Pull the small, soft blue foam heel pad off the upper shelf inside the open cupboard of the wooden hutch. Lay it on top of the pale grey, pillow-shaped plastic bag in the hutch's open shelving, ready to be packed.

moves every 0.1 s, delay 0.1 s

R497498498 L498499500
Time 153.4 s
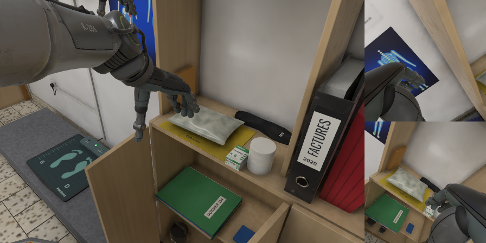C536 R486591373500600500566500576114t518487647i525624648m505625649r485625645l467623622e452507273 L445558479500600500435500424114t518513647i525376648m505376649r485375645l467377622e372568453

R498499498e500504498 L498500500
R498501498e500505499 L498502500
R498505498e500507500 L498506499e501505500
R497509498e500513499 L498510500e500509500
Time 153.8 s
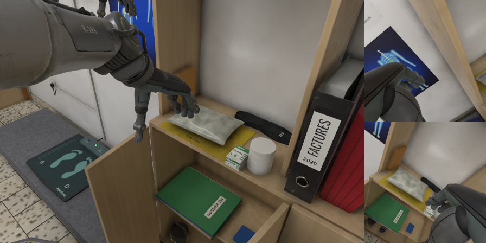C536 R486591373500600500565500576114t518487647i525624648m505625649r485625645l467623622e452508273 L445559479500600500435500424114t518513647i525376648m505376649r485375645l467377622e372568453

R497513498e500518499 L498514500e500514500
R498517498e500522499 L498518500e500518500
R498521498e500526499 L498522499e500522500
R498525498e501537496 L498526499e500526500
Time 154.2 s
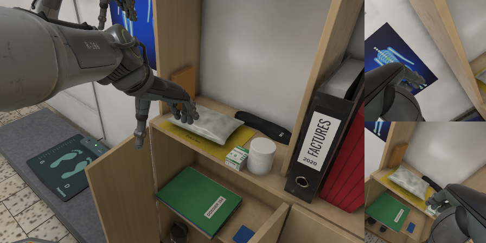C536 R486597373500600500566500576114t518487647i525624648m505625649r485625645l467623622e452512273 L445564479500600500435500424114t518513647i525376648m505376649r485375645l467377622e372573453

R498529498e502551493 L498530500e500529499
R498533498e503563490 L498533500e499532498
R498532498e502556493 L498532500e499531498
R497530498e501547495 L498531499e500530499
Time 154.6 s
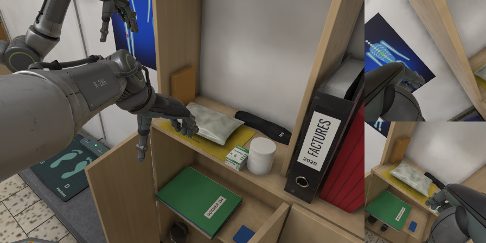C536 R486607373499600500566500576114t518487647i525624648m505625649r485625645l467623622e453526272 L445575479500600500435500424114t518513647i525376648m505376649r485375645l467377622e372582453

R497526498e501536498 L498528500e500528500
R497524499e500531499 L497525500e500525500
R498524499e500529499 L498525500e501525501
R498527498e500535498 L498527500e500527500
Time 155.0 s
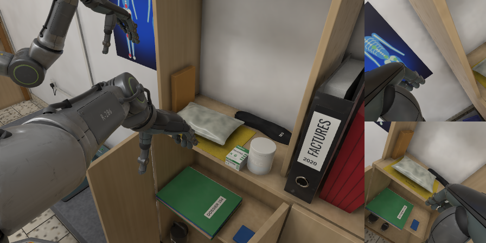C536 R486617373500600500565500576114t518487647i525624648m505625649r485625645l467623622e453538271 L445584479500600500435500424114t518513647i525376648m505376649r485375645l467377622e372592452

R498526498e500535498 L499527500e500527500
R498525498e501534498 L498526500e500525500
R498523499e500531499 L498524500e500524500
R498523499e500528500 L498524500e501525501
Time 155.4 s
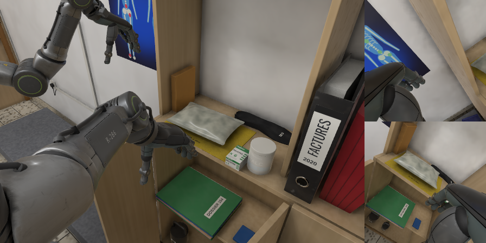C536 R486626372499600500566500576114t518487647i525624648m505625649r485625645l467623622e453548271 L445593479500600500435500424114t518513647i525376648m505376649r485375645l467377622e372601452

R498525499e500530499 L498526500e501526501
R498527498e500534499 L498528500e500528500
R498527498e500536498 L498528500e500527500
R498526498e500535498 L498526499e500526500
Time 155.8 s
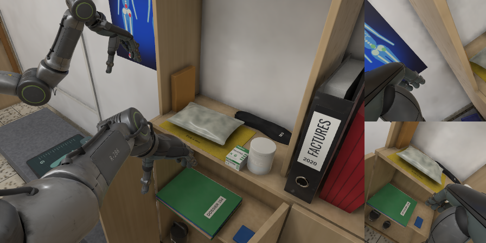C536 R486634373500600500566500576114t518487647i525624648m505625649r485625645l467623622e453556271 L445601479500600500435500424114t518513647i525376648m505376649r485375645l467377622e372610452

R498525498e500531499 L498525499e501525500
R498524498e500529500 L498525500e501525501
R498524499e500529499 L498525500e501525501
R498525499e500533499 L499526500e500526501
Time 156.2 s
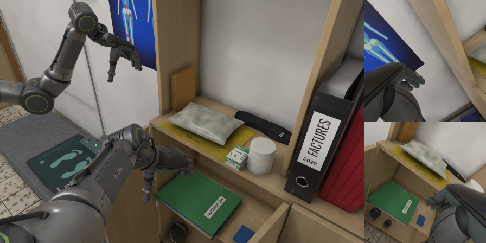C536 R486644372500600500565500576114t518487647i525624648m505625649r485625645l467623622e453565271 L445611479500600500435500424114t518513647i525376648m505376649r485375645l467377622e372619452

R498527499e501538498 L499528500e500528500
R498527498e500534498 L499527500e500527500
R498525498e500531499 L498526500e500526500
R498523498e500528499 L498524500e500525500
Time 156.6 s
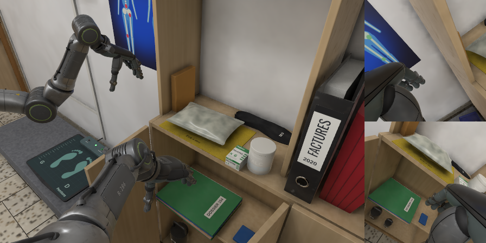C536 R486652373499600500566500576114t518487647i525624648m505625649r485625645l467623622e453575271 L445619479500600500435500424114t518513647i525376648m505376649r485375645l467377622e372628452

R498522499e500529499 L498524500e500524500
R498524499e500532498 L498525500e500525500
R499525499e500534498 L498526500e500526500
R499526498e500533499 L498526499e500526500
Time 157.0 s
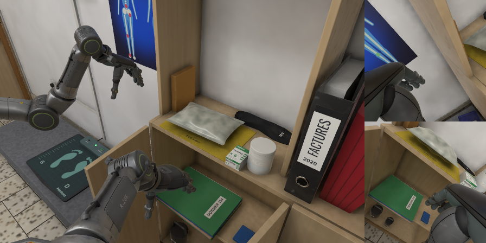C536 R486661373500600500565500576114t518487647i525624648m505625649r485625645l467623622e453583271 L445629479500600500435500424114t518513647i525376648m505376649r485375645l467377622e372637452

R498525498e500532499 L498526500e500526500
R498524498e500532499 L498525500e500525500
R498523499e500531499 L499524500e500524500
R498524499e500530499 L499524500e501525500
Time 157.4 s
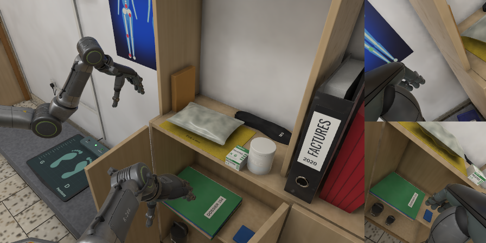C536 R486669372499600500566500576114t518487647i525624648m505625649r485625645l467623622e453592271 L445637479500600500435500424114t518513647i525376648m505376649r485375645l467377622e371646452

R498525499e500531499 L499525500e501526500
R498526498e500531499 L498526500e500526500
R498525498e500530499 L498525500e500526500
R499524498e500528499 L498524499e500525500
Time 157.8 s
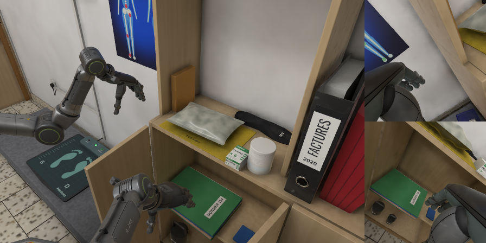C536 R486679372500600500566500576114t518487647i525624648m505625649r485625645l467623622e453601271 L445647479500600500435500424114t518513647i525376648m505376649r485375645l467377622e372654452

R499522499e500524501 L499523499e501524501
R499520499e498509505 L499521500e501523502
R498517499e498499508 L499518500e501520503
R498513499e498500506 L498514500e501516502
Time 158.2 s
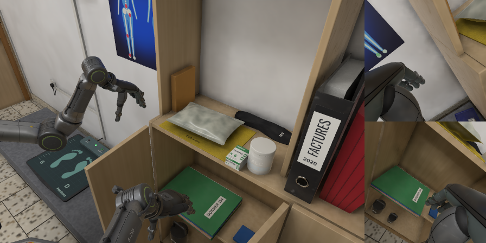C536 R486686372499600500566500576114t518487647i525624648m505625649r485625645l467623622e453607271 L445654479500600500435500424114t518513647i525376648m505376649r485375645l467377622e372663453

R498509499e499505502 L498510500
R498505498e500508499
Re500506499
hold
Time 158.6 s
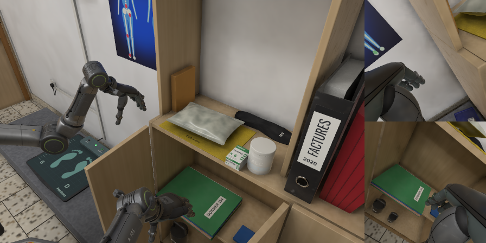C536 R486691373500600500566500576114t518487647i525624648m505625649r485625645l467623622e452607273 L445658479500600500435500424114t518513647i525376648m505376649r485375645l467377622e372667453

hold
hold
R500499498
R504500499t500503501i500496501m500496500r500496500l500497501
R507503501t500507501i500493501m500493500r500493500l500495503
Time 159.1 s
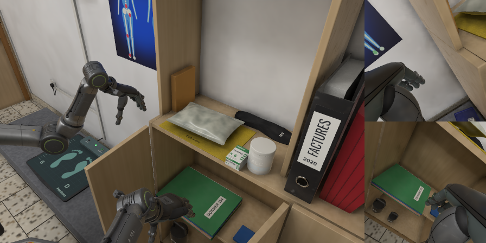C536 R486691373500600500566500576114t518487647i525624648m505625649r485625645l467623622e452608273 L445658479500600500435500424114t518513647i525376648m505376649r485375645l467377622e372667453

R509506503t500510501i500491500m500490500r500490500l500493504
R513509505t500505500i500496500m500495500r500495500
R520513508t500504500i500496500m500495500r500495500l500499501
R527516511500500499500t500503500m500499500l500499500
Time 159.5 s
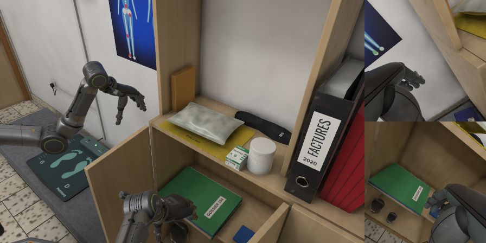C536 R490693374499600500566500575101t518496648i525615649m505615649r485616645l467614627e455626270 L445658479500600500435500424114t518513647i525376648m505376649r485375645l467377622e372667453

R535522514t500501500i500500499r500499500l500499500
R541526516t500501500i500501500m500499500r500499500
R547529519t500511501i500495501m500496500
R551531521t500501500i500498500m500498500
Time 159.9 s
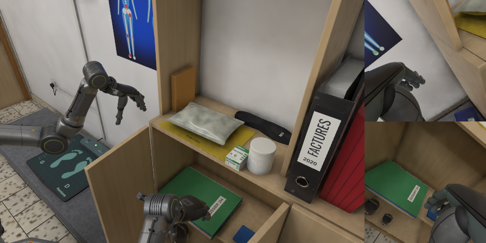C536 R503701378499600500566500575097t518499648i525614649m505614649r485613645l467614627e458655276 L445658479500600500435500424114t518513647i525376648m505376649r485375645l467377622e372667453

R553531522t500498500i500500499m500501500r500501500l501498501
R554532522t500495499i500502499m500501500r499500500
R555531521i500501500r500499500
R556531521r500499500l500501500
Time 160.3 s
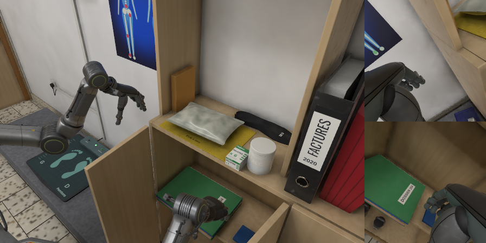C536 R518710385499600500565501576095t518500648i525612649m505613649r485613645l467612627e461676293 L445658479500600500435500424114t518513647i525376648m505376649r485375645l467377622e372667453

R556531521
R555532521
R553532520
R551531518
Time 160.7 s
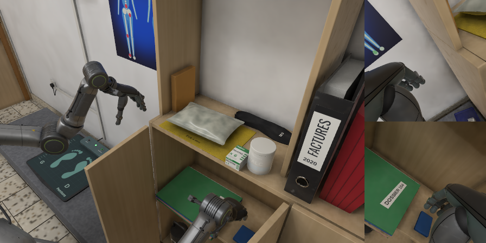C536 R539723393498600500565501576095t518499648i525612649m505613649r485612645l467613627e464685313 L445658479500600500435500424114t518513647i525376648m505376649r485375645l467377622e372667453

R547530516
R542527514
R535524512
R528518509
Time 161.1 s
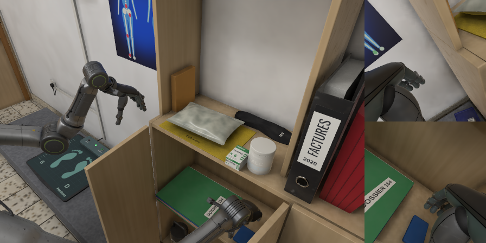C536 R554733399498600500565501576095t518499648i525612649m505612649r485612645l467613627e467685332 L445658479500600500435500424114t518513647i525376648m505376649r485375645l467377622e372667453

R520512505
hold
hold
hold
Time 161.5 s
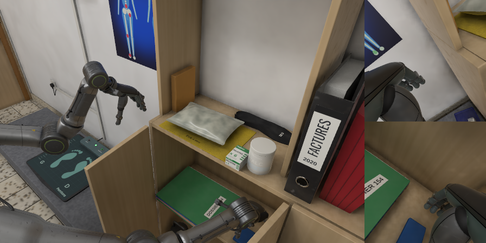C536 R560738401499600500565501576095t518499648i525612649m505612649r485612645l467613627e470681343 L445658479500600500435500424114t518513647i525376648m505376649r485375645l467377622e372667453

R500498498
hold
R499499499t500502500i500498500m500499500r500499500l500499500
R498504499t500503500i500499500r500498500l500499501
R497512498t500505500i500497500m500499500
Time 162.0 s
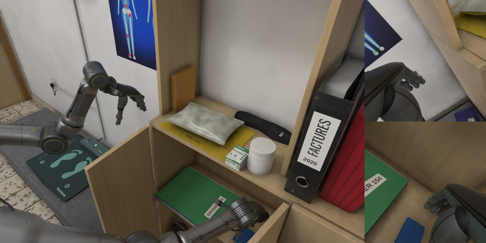C536 R561738401500600500565500576095t518500648i525612649m505612649r485612645l467613627e470681343 L445658479500600500435500424114t518513647i525376648m505376649r485375645l467377622e372667453

R496522498t500501500i500499500m500498500
R496528499t500499500i500499500
R497528499
R498524500
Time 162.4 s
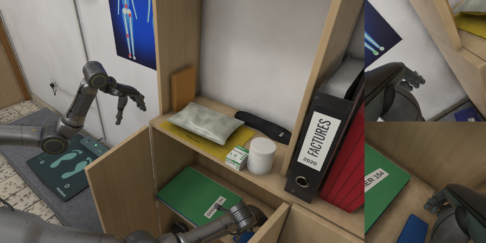C536 R560743400500600500566500576090t518503648i525610649m505611649r485611645l468611628e469682345 L445658479500600500435500424114t518513647i525376648m505376649r485375645l467377622e372667453

R499517500
R498511500500500499500
R498506499
R498501499
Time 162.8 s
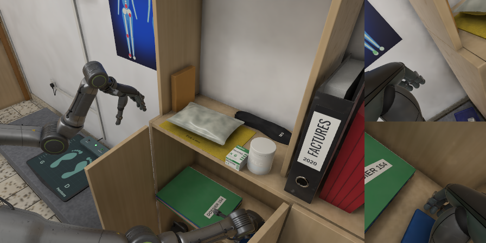C536 R560752401500600500565500576091t518502648i525610649m505610649r485611645l468610628e468683348 L445658479500600500435500424114t518513647i525376648m505376649r485375645l467377622e372667453

hold
Rt500502500i500498500m500499500r500499500l500498501
Rt500505500i500495500m500495500r500495500l500495502
Rt500506500i500495500
Rt500505500i500495500m500495500r500495500l500495501
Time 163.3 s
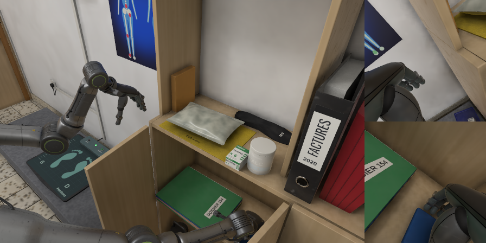C536 R560753401500600500565500576087t518504648i525608649m505609649r485609645l468608629e468683348 L445658479500600500435500424114t518513647i525376648m505376649r485375645l467377622e372667453

Rt500505500i500495500m500495500r500495500
Rt500504500i500496500m500495500r500495500
Rt500504500m500499500r500494500l500497499
Rt500505500i500498500m500499500r500494500l500496500
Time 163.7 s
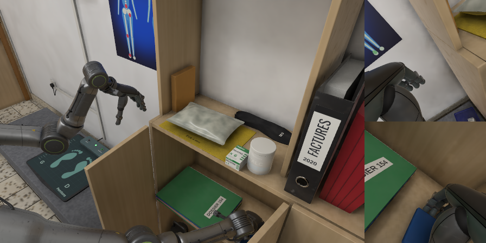C536 R560753401500600500565500576075t518509648i525602649m505602649r485602645l468603630e468683348 L445658479500600500435500424114t518513647i525376648m505376649r485375645l467377622e372667453

Ri500497500
Rt500504500r500497500l499498500
Rt500504500i500497500m500498500r500498500
Rt500503500r500498500l500498500
Rt500502500r500498500
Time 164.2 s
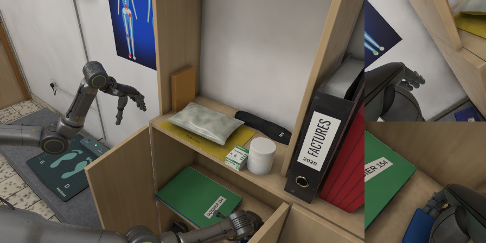C536 R560753400500600500565500576069t518513648i525599649m505601649r485596645l467597630e468683348 L445658479500600500435500424114t518513647i525376648m505376649r485375645l467377622e372667453

Rm500498500r500498500
Rl500499500
Rt500501500
R497498500r500499500
R496497500
R495496499
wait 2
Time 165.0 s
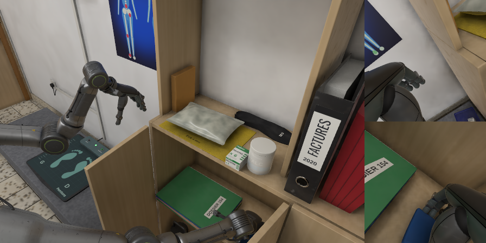C536 R560752401500600500565500576069t518513648i525599649m505599649r485594645l467596630e468684348 L445658479500600500435500424114t518513647i525376648m505376649r485375645l467377622e372667453

hold
hold
R497492500
R496486499
R493478495
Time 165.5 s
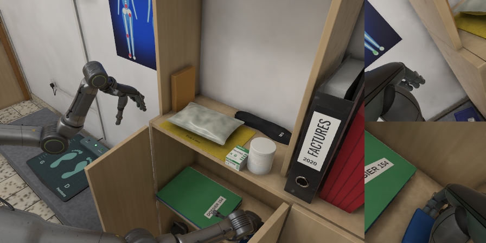C536 R560752400500600500566500576069t518513648i525599649m505599649r485594645l467596630e468684347 L445658479500600500435500424114t518513647i525376648m505376649r485375645l467377622e372667453

R488473492r500499500
R484474488
R483478487
R486486490
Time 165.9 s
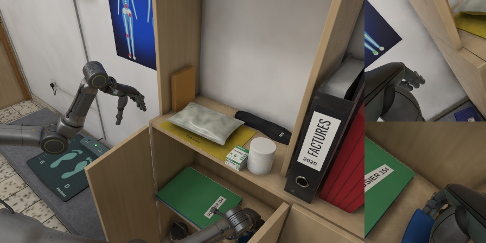C536 R557744398501600500566499575068t518513648i525598649m505599649r485594645l467596630e467687338 L445658479500600500435500424114t518513647i525376648m505376649r485375645l467377622e372667453

hold
Rl500499500
hold
hold
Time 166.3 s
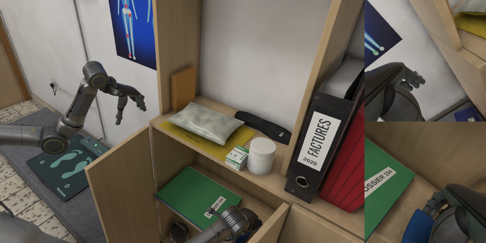C536 R554741396501600500566500575068t518513648i525598649m505599649r485593645l467596630e466688332 L445658479500600500435500424114t518513647i525376648m505376649r485375645l467377622e372667453

R499498500
R495495498
R487489495
R477481491
R468474488
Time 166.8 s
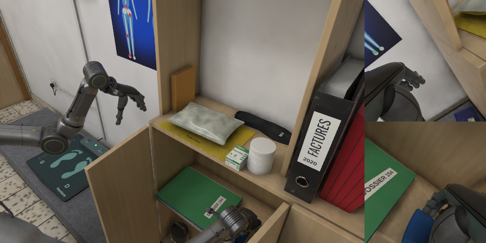C536 R552740395501600500566500575068t518513648i525598649m505599649r485593645l467595630e465689330 L445658479500600500435500424114t518513647i525376648m505376649r485375645l467377622e372667453

R460466486
R454461485500499501500
R451455484
R451452485
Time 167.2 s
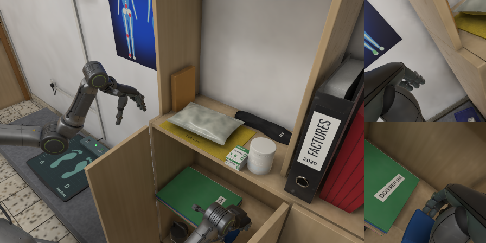C536 R539729391502600500565499576068t518513648i525598649m505599649r485593645l467595630e462690315 L445658479500600500435500424114t518513647i525376648m505376649r485375645l467377622e372667453

R452449487
R454446490501499501500
R456444493501498501500
R458441496
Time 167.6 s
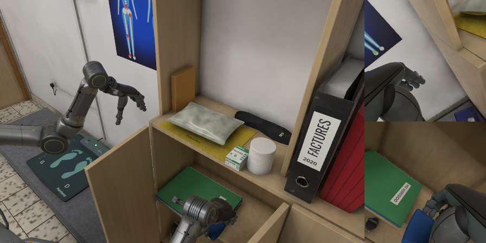C536 R524713387502600501565498576068t518513648i525598649m505599649r485593645l467595630e461682299 L445658479500600500435500424114t518513647i525376648m505376649r485375645l467377622e372667453

R462439499500498501500
R466437502500498501500
R470435506
R473434508501497501500
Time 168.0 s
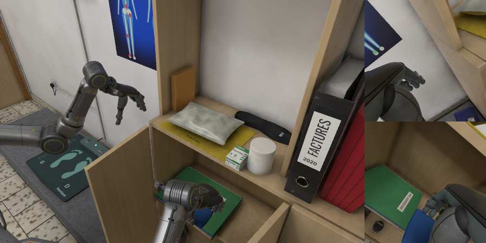C536 R512693387502600501563498577068t518513648i525598649m505599649r485593645l467595630e463667291 L445658479500600500435500424114t518513647i525376648m505376649r485375645l467377622e372667453

R476433511
R478432512501497500500
R479432514502497499500
R480432514502497499500
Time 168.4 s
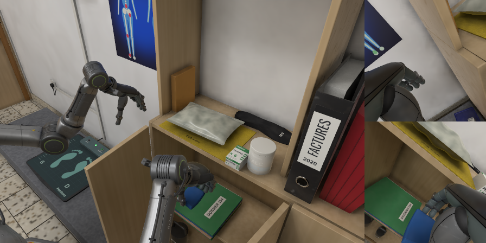C536 R505672390502600502561497579068t518513648i525598649m505599649r485593645l467595630e467653292 L445658479500600500435500424114t518513647i525376648m505376649r485375645l467377622e372667453

R481432515503497498500
R483433515503497498500
R485433517504497497500
R486434518505496497500
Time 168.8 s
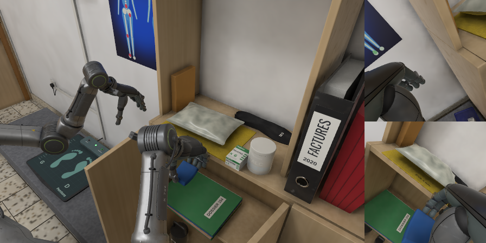C536 R499650395504600506558493581068t518513648i525598649m505599649r485593645l467595630e472643298 L445658479500600500435500424114t518513647i525376648m505376649r485375645l467377622e372667453

R489435521506496496500
R494437526506495496500
R502443534505496497500
R511452544503497498500
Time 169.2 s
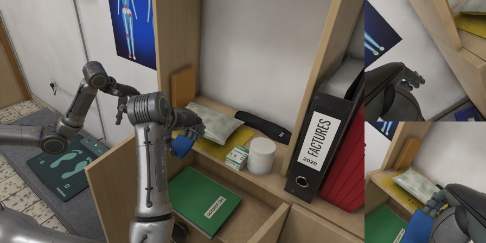C536 R497628403508599512554485583068t518513648i525598649m505599649r485593645l467595630e476638311 L445658479500600500435500424114t518513647i525376648m505376649r485375645l467377622e372667453

R519465552501498500500
R525477558498498501500
R529489560496499502500
R532498561494500502500
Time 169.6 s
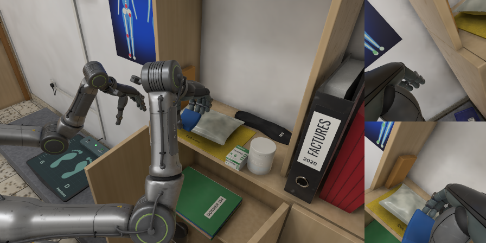C536 R504617420506599514552485584068t518513648i525598649m505599649r485593645l467595630e480637341 L445658479500600500435500424114t518513647i525376648m505376649r485375645l467377622e372667453

R532508558493501503500
R530516553492501503500
R525523543493501502500
R518527532494500501500
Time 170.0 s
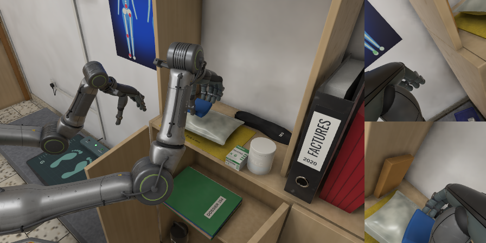C536 R514620438501600505552495585068t518513648i525598649m505599649r485593645l467595630e477634368 L445658479500600500435500424114t518513647i525376648m505376649r485375645l467377622e372667453

R512525520496500500500
R507519510497500500500
R504512504
R501506502
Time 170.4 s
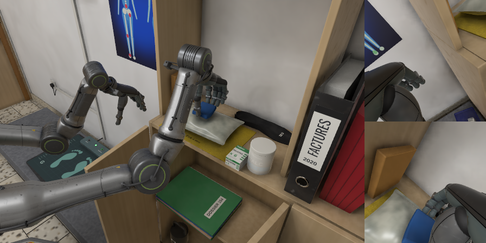C536 R518627445500600500552500586068t518513648i525598649m505599649r485593645l467595630e474635377 L445658479500600500435500424114t518513647i525376648m505376649r485375645l467377622e372667453

hold
R499500500
hold
hold
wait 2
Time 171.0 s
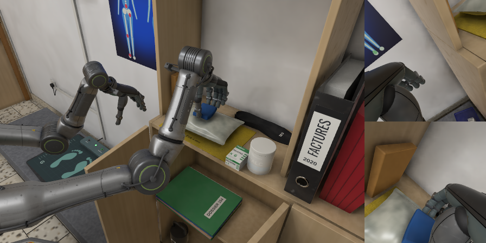C536 R519629445500600500552500585068t518513648i525598649m505599649r485593645l467595630e474636378 L445658479500600500435500424114t518513647i525376648m505376649r485375645l467377622e372667453

R499499499
hold
hold
R499499500
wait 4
Rt499500500i500500501m500501500r500501500l500502500
Rt500496500i500505500m500505500r500507500l500507500
Rt500491500i500509500m500509500r500514500l500514499
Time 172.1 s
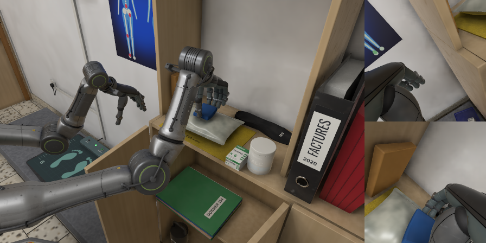C536 R519629445500600500552500585068t518513648i525598649m505599649r485593645l467595630e474636377 L445658479500600500435500424114t518513647i525376648m505376649r485375645l467377622e372667453

Rt500490500i500510500m500509500r500515500l500514498
hold
hold
hold
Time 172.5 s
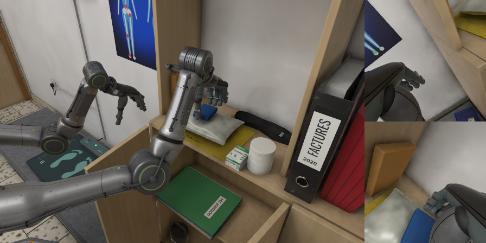C536 R519629445500600500552500585089t518503648i525609650m505609649r485609645l467611628e474636377 L445658479500600500435500424114t518513647i525376648m505376649r485375645l467377622e372667453

hold
R498495499t500496500i500504500m500504500r500504500l500505498
R496489497501500499500t500493500i500507500m500507500r500507500l500508497
R493481493503500498500t500490500i500509500m500510500r500510500l500509496
R487475487504500497500t500490499i500506500m500511500r500510500l499509496
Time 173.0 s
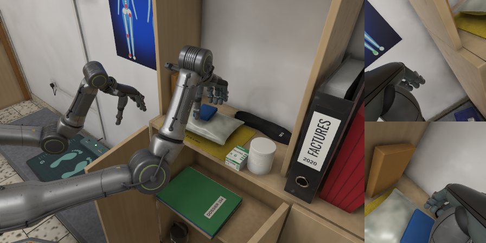C536 R519627445500600500552499585102t518496648i525616650m505615649r485616645l467615626e474636377 L445658479500600500435500424114t518513647i525376648m505376649r485375645l467377622e372667453

R480472478506500497500t500493499i500507499r500508500
R473473470507500496500
R467477463507500496500
R463481459507499496500
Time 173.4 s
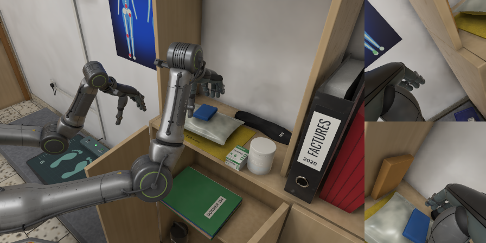C536 R514620440504600506552492585114t518487647i525622649m505624649r485625645l467621624e476635371 L445658479500600500435500424114t518513647i525376648m505376649r485375645l467377622e372667453

R462486458507499497500
R464490460506499497500
R468493465505499498500
R474495472504499499500
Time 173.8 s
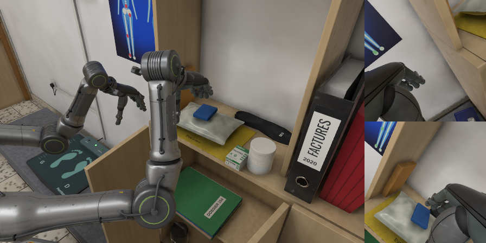C536 R503614427510598515551482584114t518487647i525622649m505624649r485625645l467621624e480637353 L445658479500600500435500424114t518513647i525376648m505376649r485375645l467377622e372667453

R481496480503500500500
R488498488
hold
R497499499
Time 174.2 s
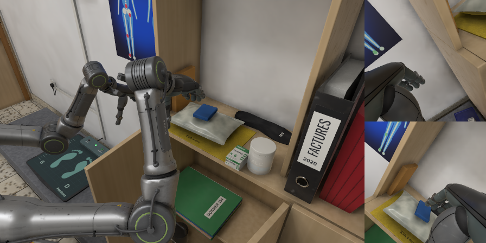C536 R496613419512598519551478583114t518487647i525622649m505624649r485625645l467621624e480636341 L445658479500600500435500424114t518513647i525376648m505376649r485375645l467377622e372667453

hold
hold
hold
hold
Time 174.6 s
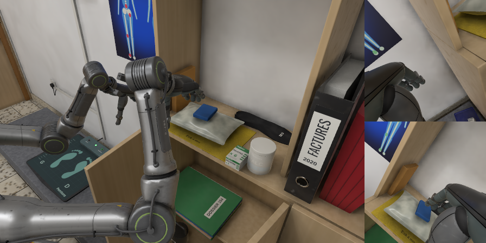C536 R496613419511598519551478583114t518487647i525622649m505624649r485625645l467621624e480636340 L445658479500600500435500424114t518513647i525376648m505376649r485375645l467377622e372667453

hold
hold
hold
hold
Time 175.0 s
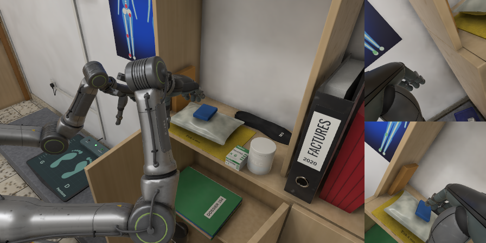C536 R496613419511598519551478583114t518487647i525622649m505624649r485625645l467621624e480636340 L445658479500600500435500424114t518513647i525376648m505376649r485375645l467377622e372667453

hold
hold
hold
hold
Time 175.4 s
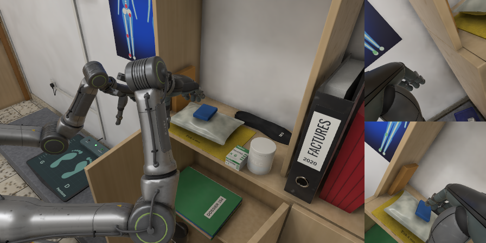C536 R496613419511598519551478583114t518487647i525622649m505624649r485625645l467621624e480636340 L445658479500600500435500424114t518513647i525376648m505376649r485375645l467377622e372667453

done
